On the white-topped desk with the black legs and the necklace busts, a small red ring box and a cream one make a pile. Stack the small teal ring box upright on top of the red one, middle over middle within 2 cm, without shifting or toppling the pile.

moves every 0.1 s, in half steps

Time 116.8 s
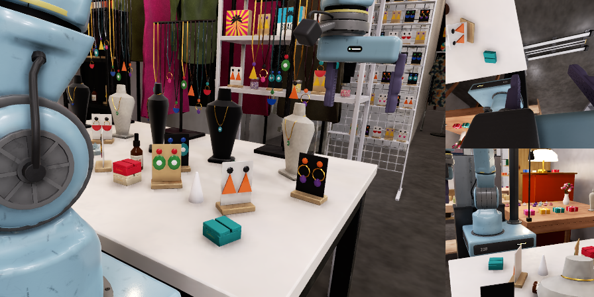C515 R540513373500600501584500446072e474426343

hold
R494504501
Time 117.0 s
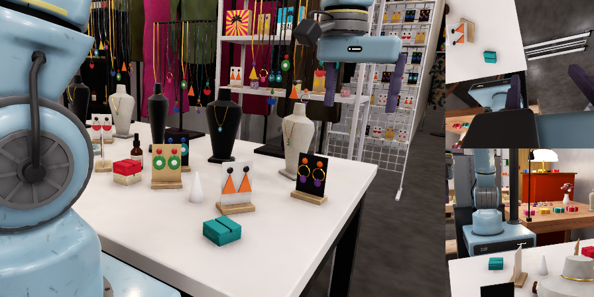C515 R540513373500600501584500446072e474426343

R486512505500502500500
R472526512500504500500
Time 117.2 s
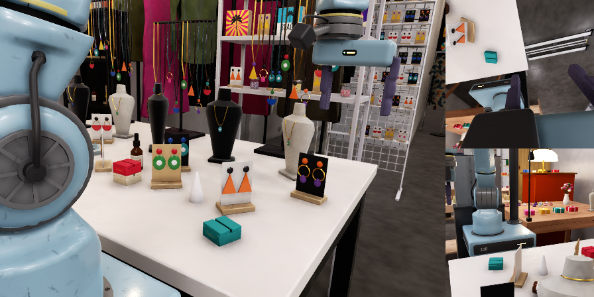C515 R538515374500600501584500445072e474426343

R454542519500508500500
R440556525500512500500
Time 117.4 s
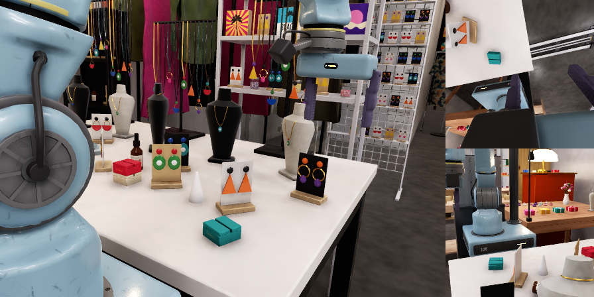C515 R533519376500600501582501443072e473426343

R433562528500514500500
R427566529500514500500
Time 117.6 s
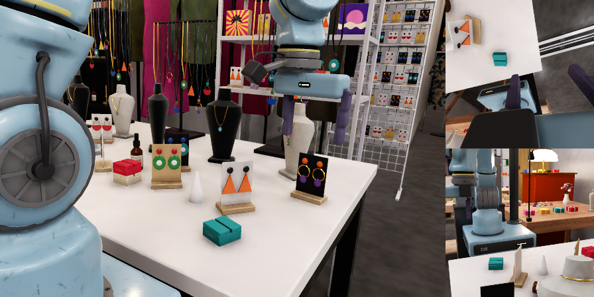C515 R524528379500600501578501438072e472426345

R428566527500516500500
R430570528498518499500
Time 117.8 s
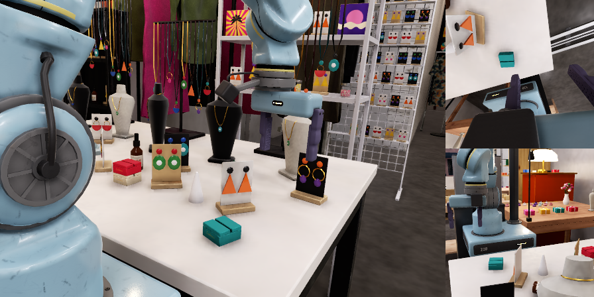C515 R516536382500600501574500433072e471426348

R430572528498518499500
R431576527500516500500
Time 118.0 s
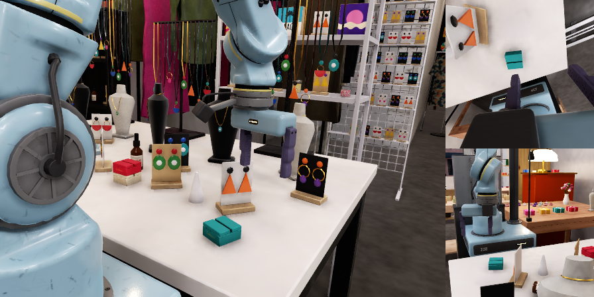C515 R508544386500600500569500428072e471428353

R438578524500514500500
R448576521500512500500
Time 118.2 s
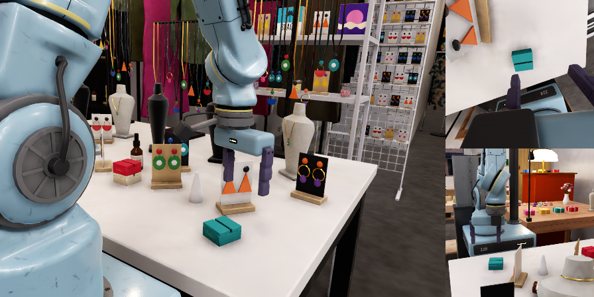C515 R502553388500600500565499424072e472430360

R455574517500510500500
R473558510500506500500
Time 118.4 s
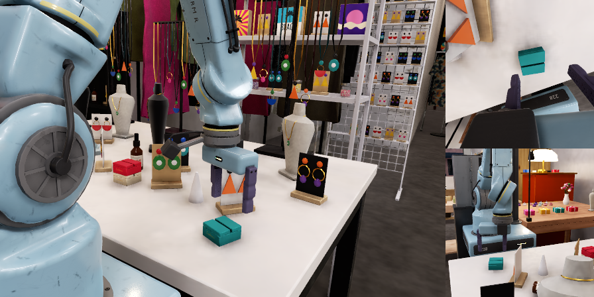C515 R498560390500600499563499422072e474434367

R486540505
R496522502
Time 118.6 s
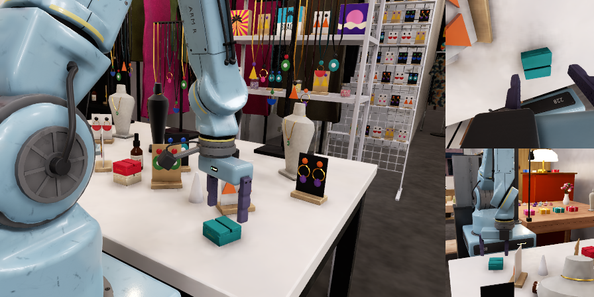C515 R497563390500600499562499422072e476437371

hold
hold
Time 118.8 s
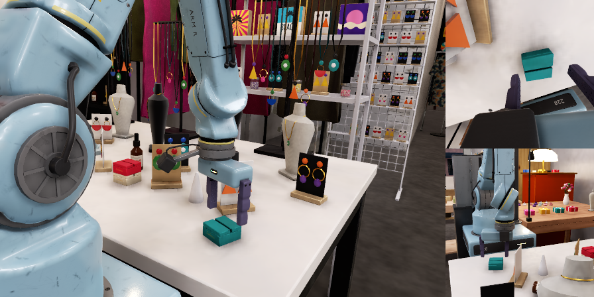C515 R497564390500600500562499422072e477437372

R501500498
R500510497502502501500
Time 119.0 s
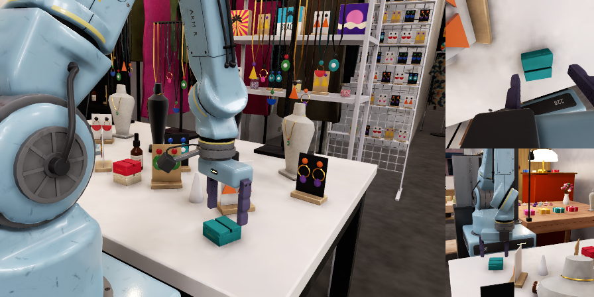C515 R497565390500600500562500422072e477437372

R498522496
R501534496
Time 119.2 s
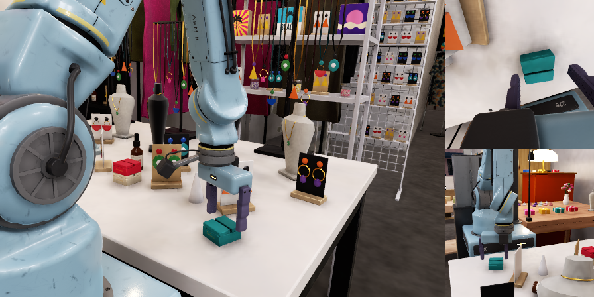C515 R497568389500600500562500421072e480439373

R501538496502500501490
R502532494
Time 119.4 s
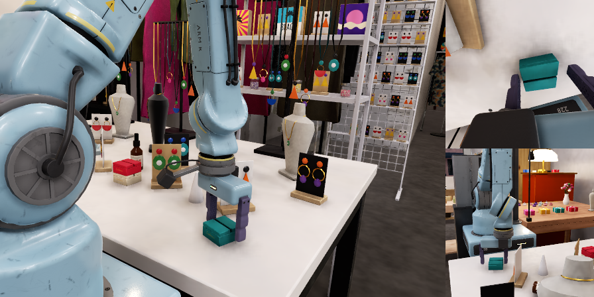C515 R497571389500600501562501421071e484442375

R504522495
R502512497
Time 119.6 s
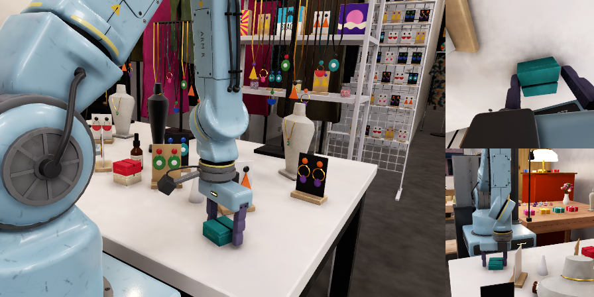C515 R497574389499600501562501421062e487444376

hold
hold
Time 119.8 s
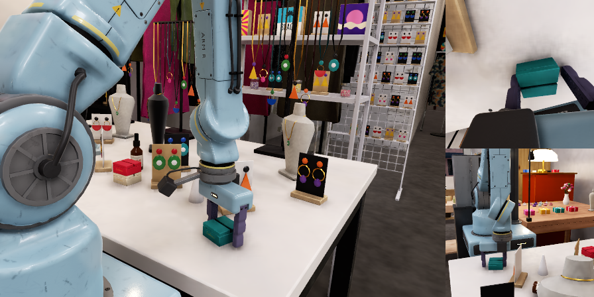C515 R497574388500600501562501421062e487444376

R500500500500500500485
hold
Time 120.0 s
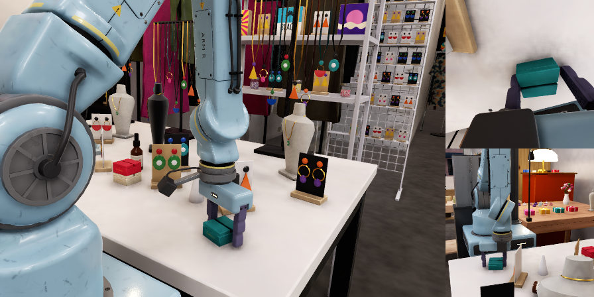C515 R497574388499600501562501421058e487444376

hold
hold
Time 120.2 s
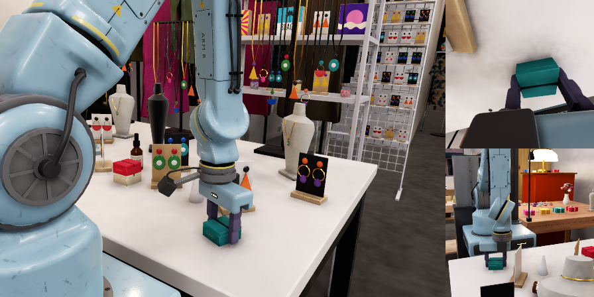C515 R497574388499600501562501421050e487444376

R500500500500500500495
hold
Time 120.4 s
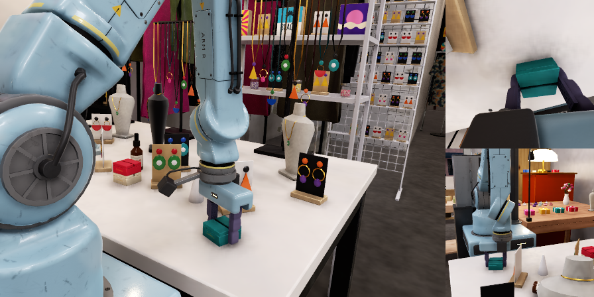C515 R497574388499600501562501421050e487444376

hold
hold
R502486501
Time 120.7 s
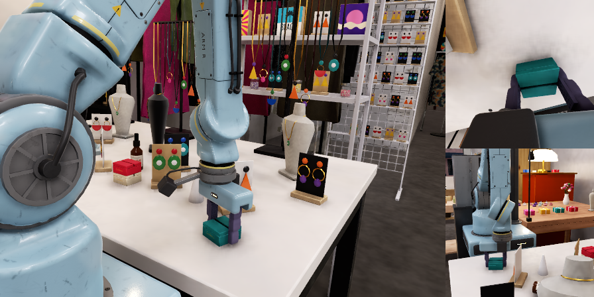C515 R497574388499600501562501421050e487444376

R502470501
R500448500
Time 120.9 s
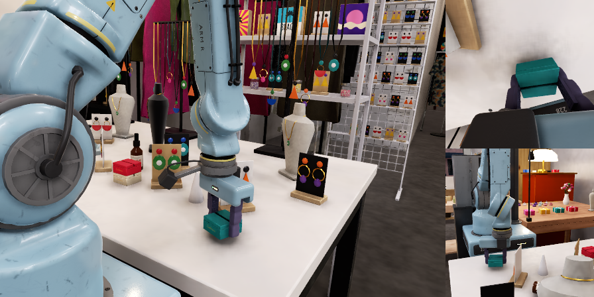C515 R497570388499600501562501421050e485442374

R499434502
R499442502
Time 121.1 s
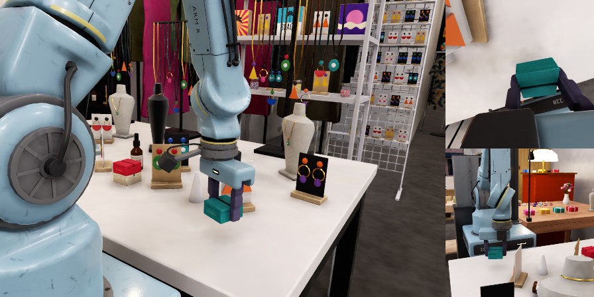C515 R497562389500600501562501421050e479437369

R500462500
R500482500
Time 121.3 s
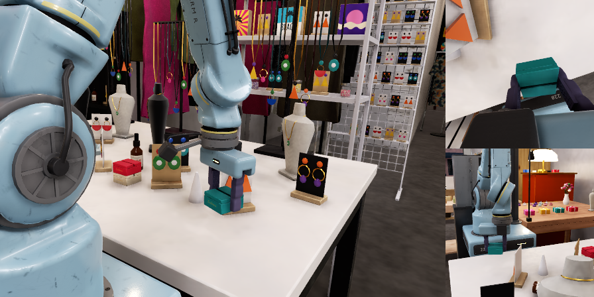C515 R497559388499600501562501421050e475434366

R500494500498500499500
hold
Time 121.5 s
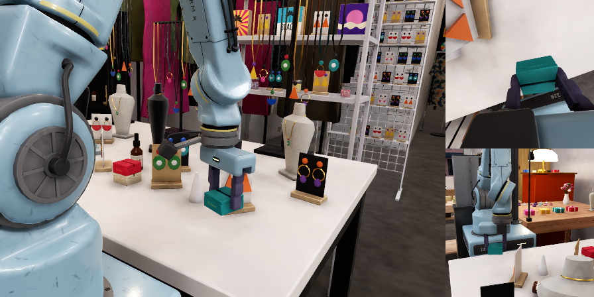C515 R497559389500600500562500421050e474434366

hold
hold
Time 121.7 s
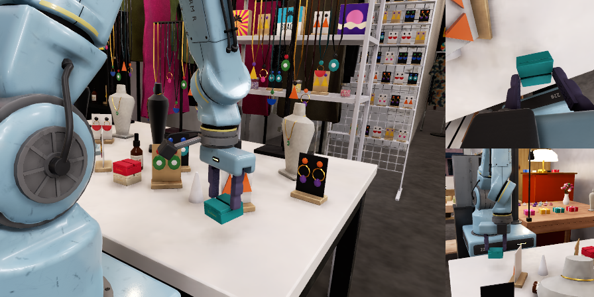C515 R497559388500600500562500421050e474434366

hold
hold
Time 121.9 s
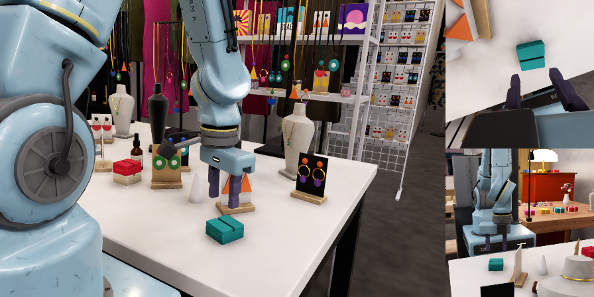C515 R497559389500600500562500421045e474434366

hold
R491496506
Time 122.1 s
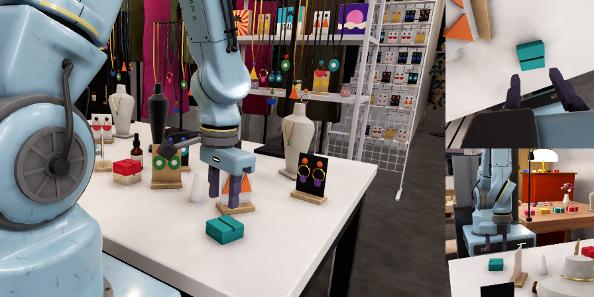C515 R497559389500600500562500421045e474434366

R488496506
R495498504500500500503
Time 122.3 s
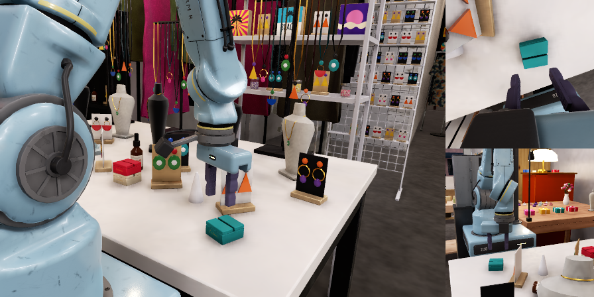C515 R496558389500600500562500421045e473433366

hold
R500500500
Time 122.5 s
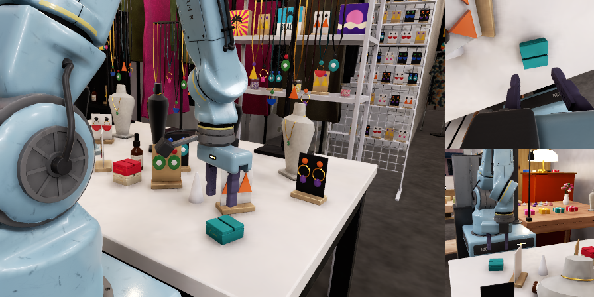C515 R496558389500600500562500421048e473433366

R500500500500500500524
R502504501
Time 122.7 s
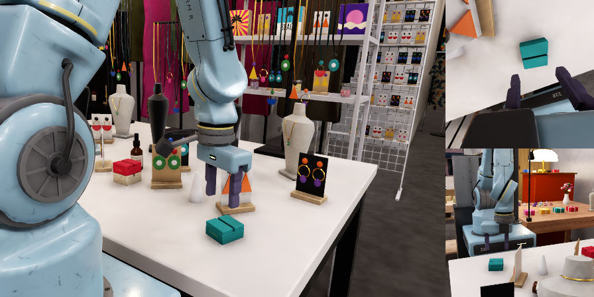C515 R496558389500600500562500421054e473433366

R503510502
R504520505
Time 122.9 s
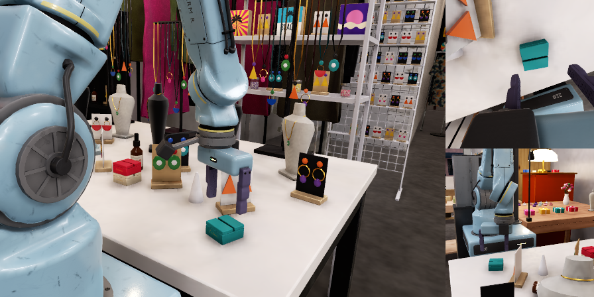C515 R496560390500600500562500421072e474434367

R507530507
R508530506
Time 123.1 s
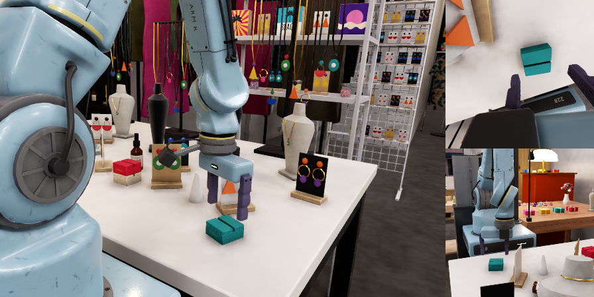C515 R497563391500600500562500421072e476436370

R505522504
R500512503
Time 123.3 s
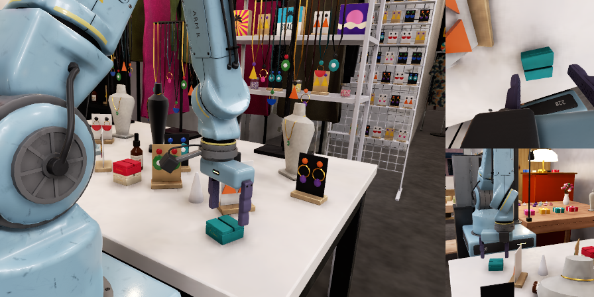C515 R497565391500600500562500421072e478438372

hold
hold
R501502498
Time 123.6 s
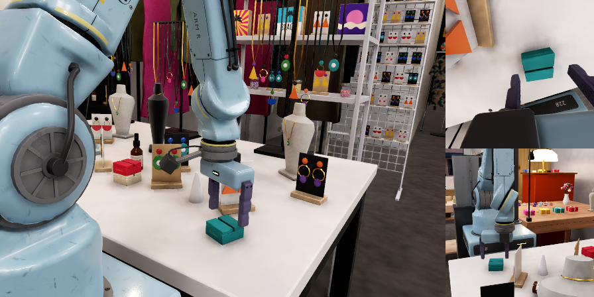C515 R498565391500600500562500421072e479438372

R501510498498500499500
R502520497
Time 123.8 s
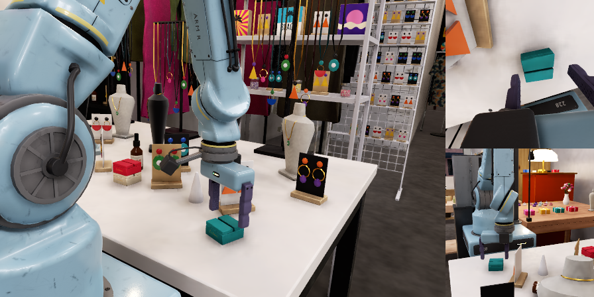C515 R498566391500600500562500421072e479439373

R502530497
R504534495500500500490
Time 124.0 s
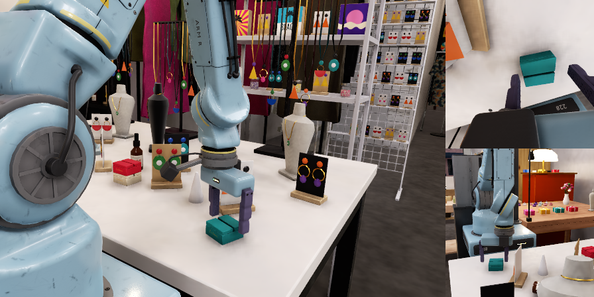C515 R498570390500600500562499421072e482441375

R504528495
R505522494
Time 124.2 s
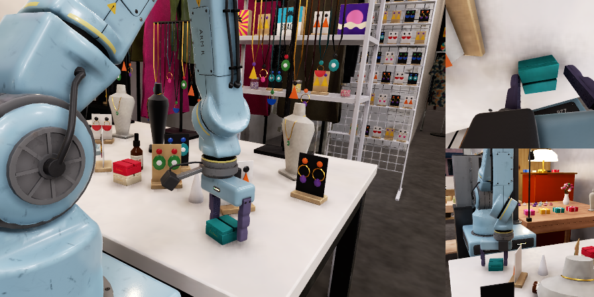C515 R499573390500600500562499421062e485443377

R502512497
hold
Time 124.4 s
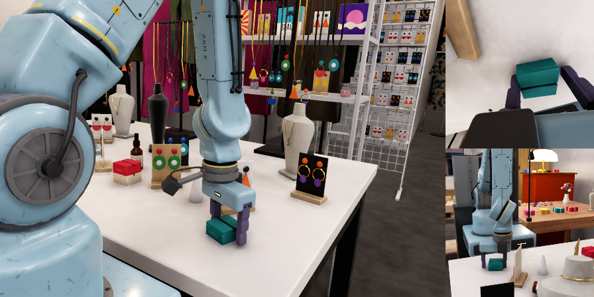C515 R499574390500600500562499421062e486445378

hold
R500500500500500500483
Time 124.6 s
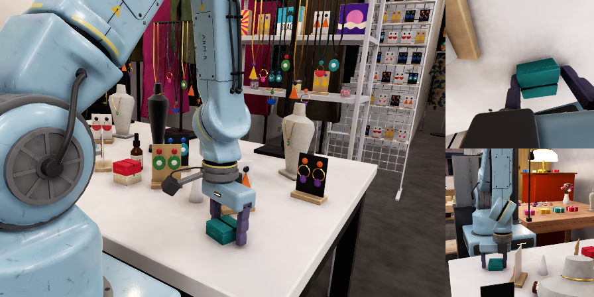C515 R499574390500600500562499421062e486445378

hold
hold
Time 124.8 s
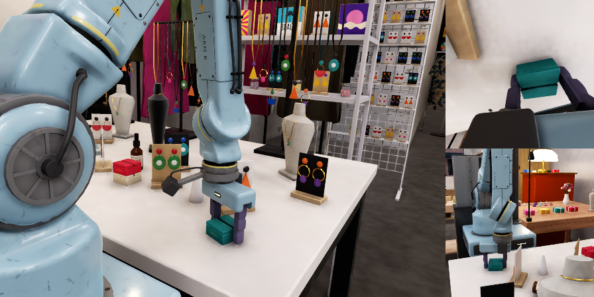C515 R499574390500600500562499421050e486445378

hold
R500500500500500500492
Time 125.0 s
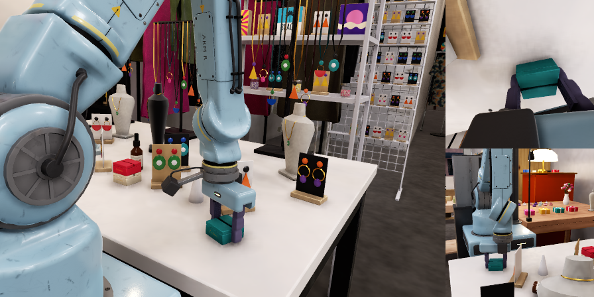C515 R499574390500600500562499421050e486445378

hold
hold
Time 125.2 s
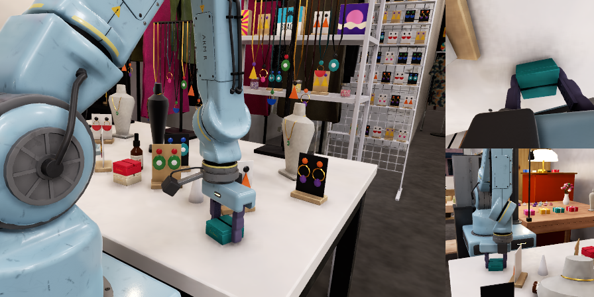C515 R499574390500600500562499421049e486445378

hold
R500486500
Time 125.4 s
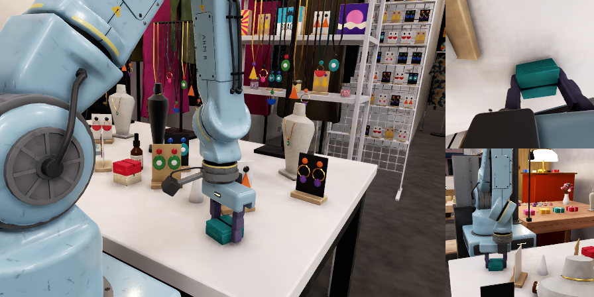C515 R499574390500600500562499421049e486445378

R500468500
R500448500
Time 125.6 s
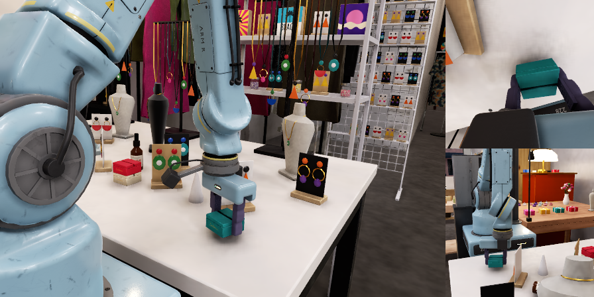C515 R499570389500600500562500421049e484442376

R500434500
R500442500
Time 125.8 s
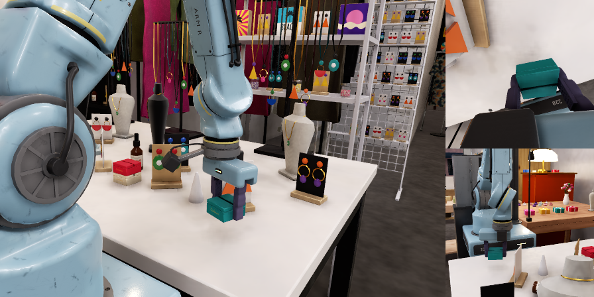C515 R499562389500600500562500421049e478437371

R500462500
R502484501
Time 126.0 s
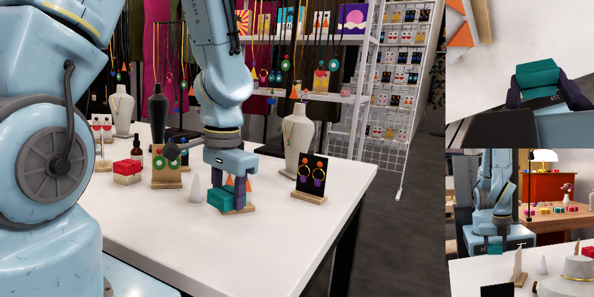C515 R499559390500600500562500421049e475435367

hold
R500500500
hold
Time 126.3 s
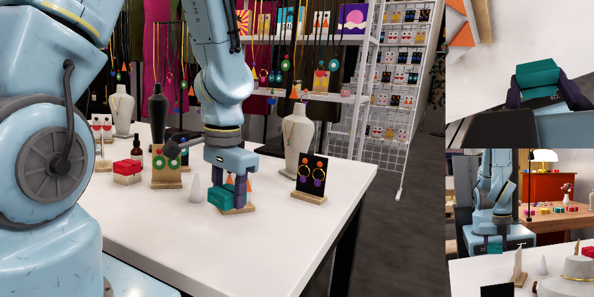C515 R499559390500600500562500421049e475434367

R497500500
R490498507
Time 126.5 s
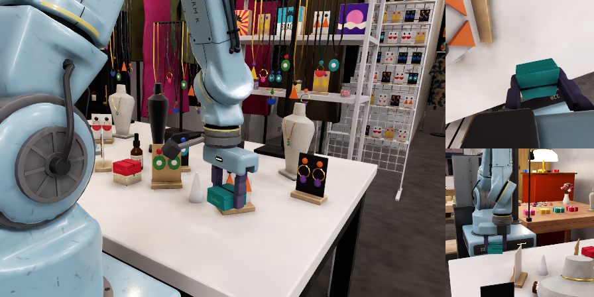C515 R499559390500600500562500421049e474434367

R477494515
R453488528500498500500
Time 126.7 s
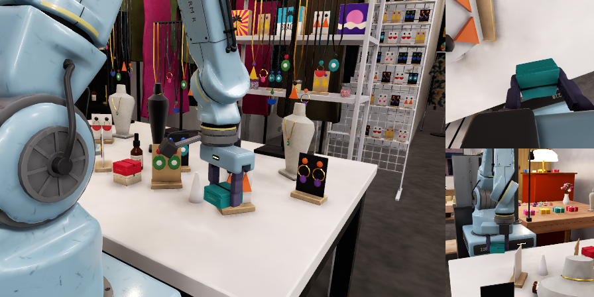C515 R496558391500600500562500421049e472434367

R433486541500494500500
R420486549500490500500
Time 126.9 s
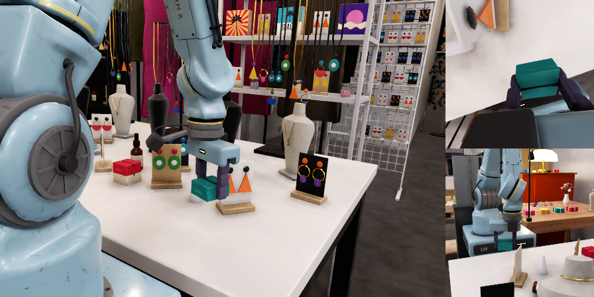C515 R489557395500600500564500423049e467433368

R412488553500488500500
R407490556500488500500
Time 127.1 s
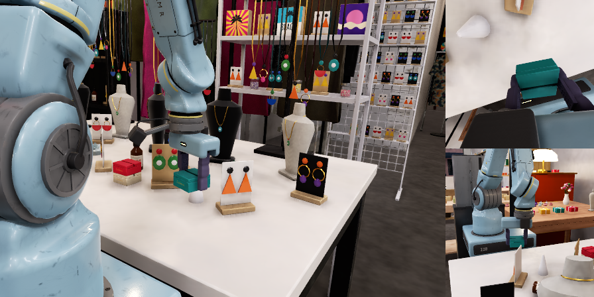C515 R480555401500600500567499426049e460433369

R409494558500488500500
R409496558502484501500
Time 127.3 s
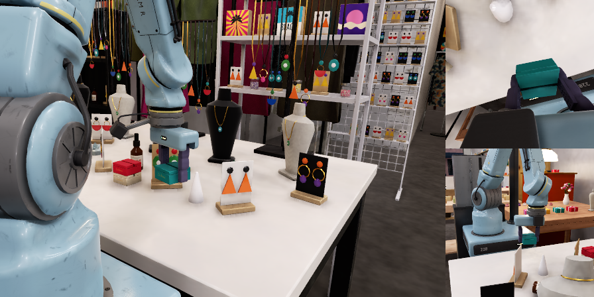C515 R470554407501600499570499429049e454433371

R409496560502484501500
R413496563500486500500
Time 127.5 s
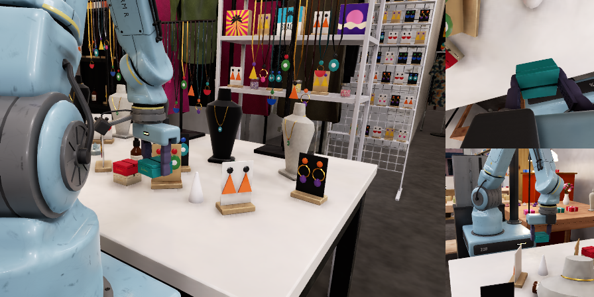C515 R462554412500600500574500432049e449434373

R416500565500486500500
R418502569502486501500
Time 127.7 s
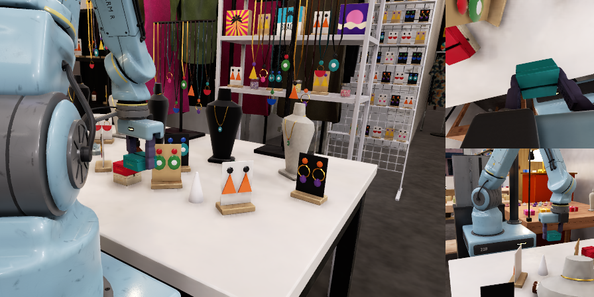C515 R450554421501600500578499437049e444436376

R423502573502488501500
R433504580500488500500
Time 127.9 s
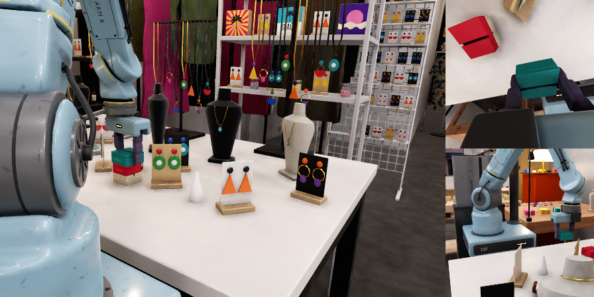C515 R441554429500600500581500441049e439439380

R445508586500490500500
R469512587
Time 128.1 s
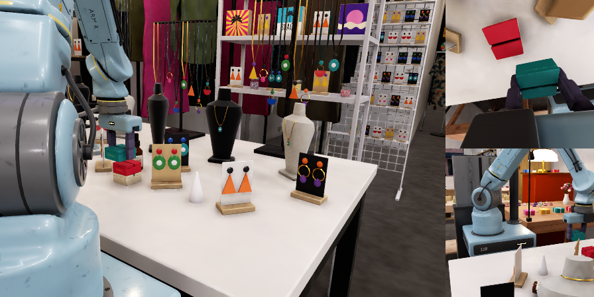C515 R435555439501600500583499445049e436444385

R495514578502498501500
R511510557
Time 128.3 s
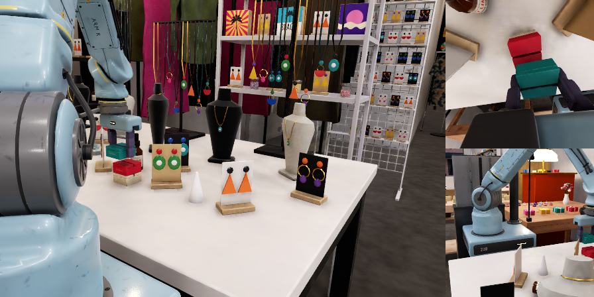C515 R434556448500600500584500445049e435448391

R515506533
R511502513
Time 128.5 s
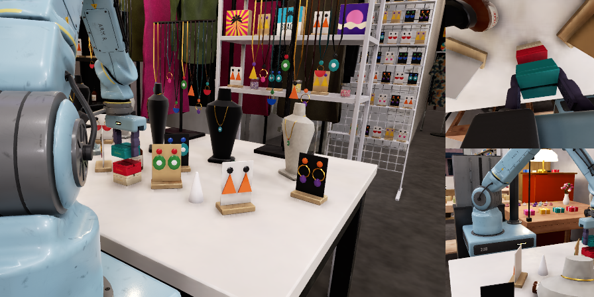C515 R435557452500600500584500446049e436450393

R505502504500500500500
hold
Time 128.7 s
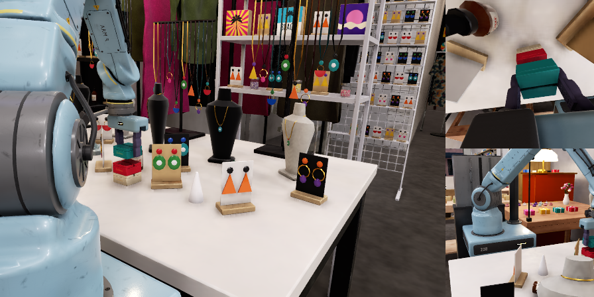C515 R436557452500600500584500446049e436451394

hold
R498510499
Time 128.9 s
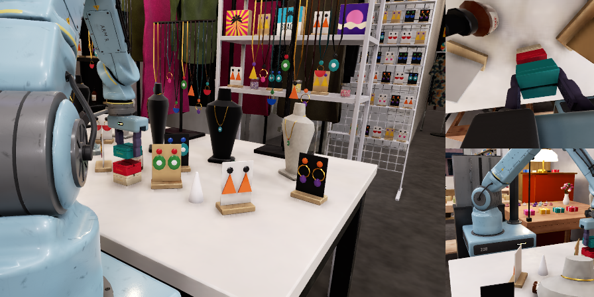C515 R436557452500600500584500446049e436451394

R497520498
R497522498
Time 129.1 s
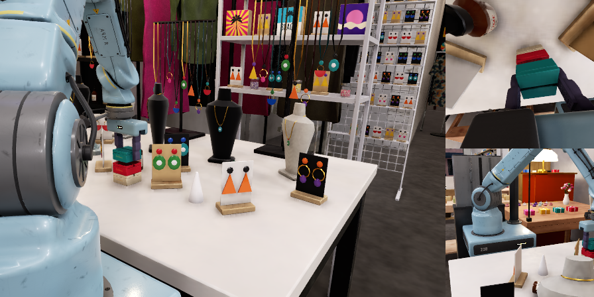C515 R436560452500600500584500446049e436452395

R500516500
R500510500
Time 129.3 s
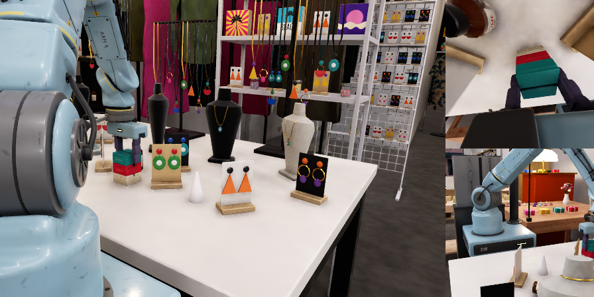C515 R436561452500600500584500445049e436453395

hold
R500502500500500500500
hold
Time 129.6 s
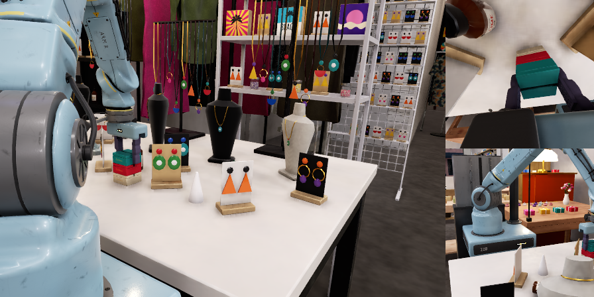C515 R436561452500600500584500445049e436453396

R500502500500500500515
hold
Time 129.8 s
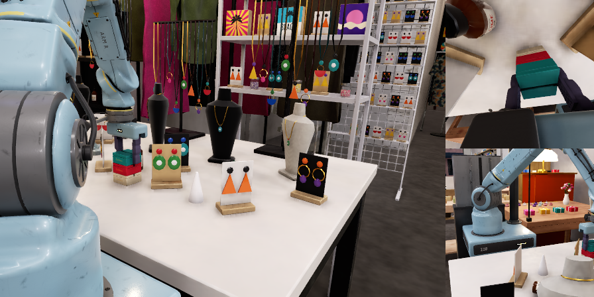C515 R436561452500600500584500445053e436453396

hold
hold
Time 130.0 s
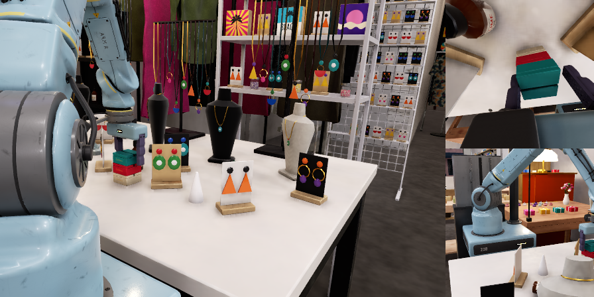C515 R436562452500600500584500445065e436453396

R499498502
R495490504
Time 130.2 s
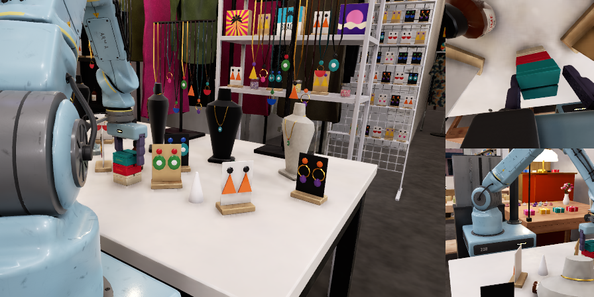C515 R435562452500600500584500445065e436453396

R491478506500500500508
R494458505
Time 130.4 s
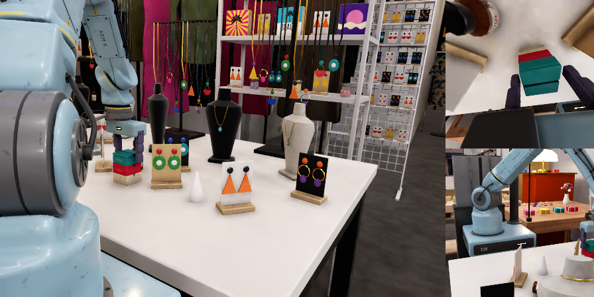C515 R435560452500600500584500446065e435452395

R499438502
R500424500
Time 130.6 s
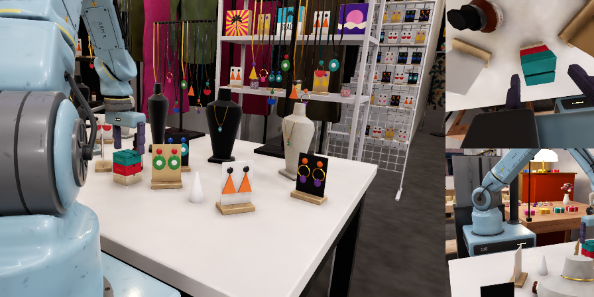C515 R434553453500600500584500445072e436449392

R500424500
R499442502
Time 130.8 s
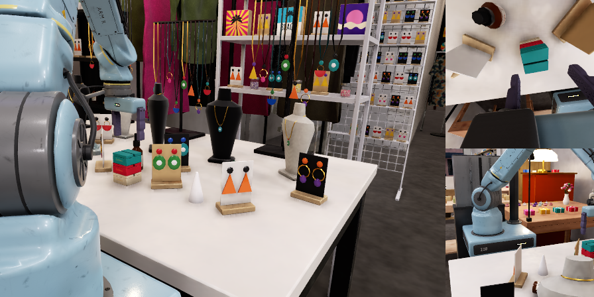C515 R434544453500600500584500446072e436446388

R499464502
R500484500
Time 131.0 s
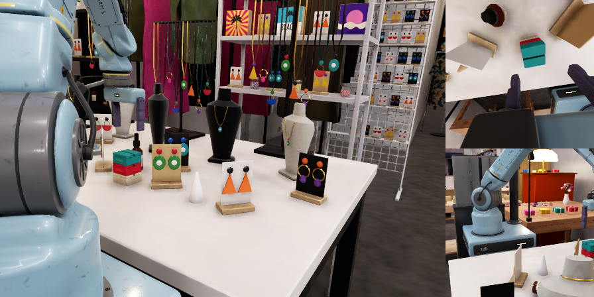C515 R434540453500600500584500446072e436444386

hold
R500500500
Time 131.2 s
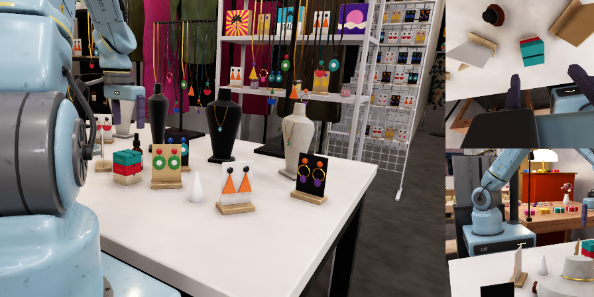C515 R434539453500600500584500446072e437444386

hold
hold
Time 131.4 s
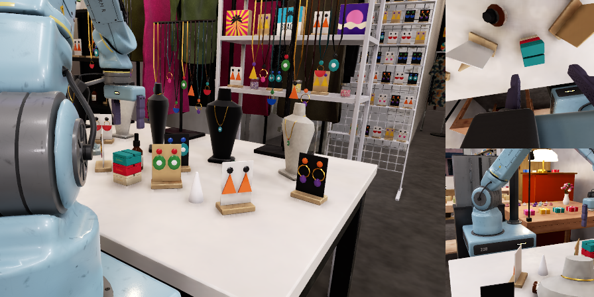C515 R434539453500600500584500446072e437444386

hold
hold
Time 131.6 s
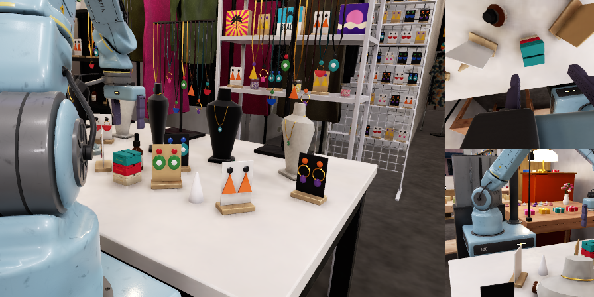C515 R434539453500600500584500446072e437444386

hold
hold
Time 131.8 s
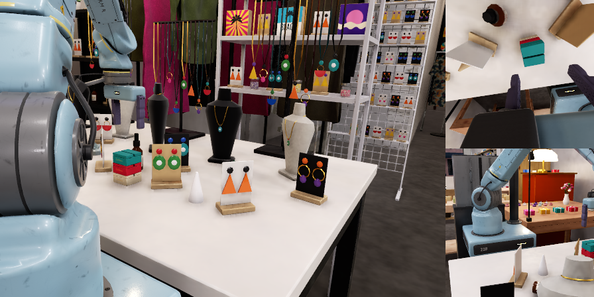C515 R434539453500600500584500446072e437444386

done
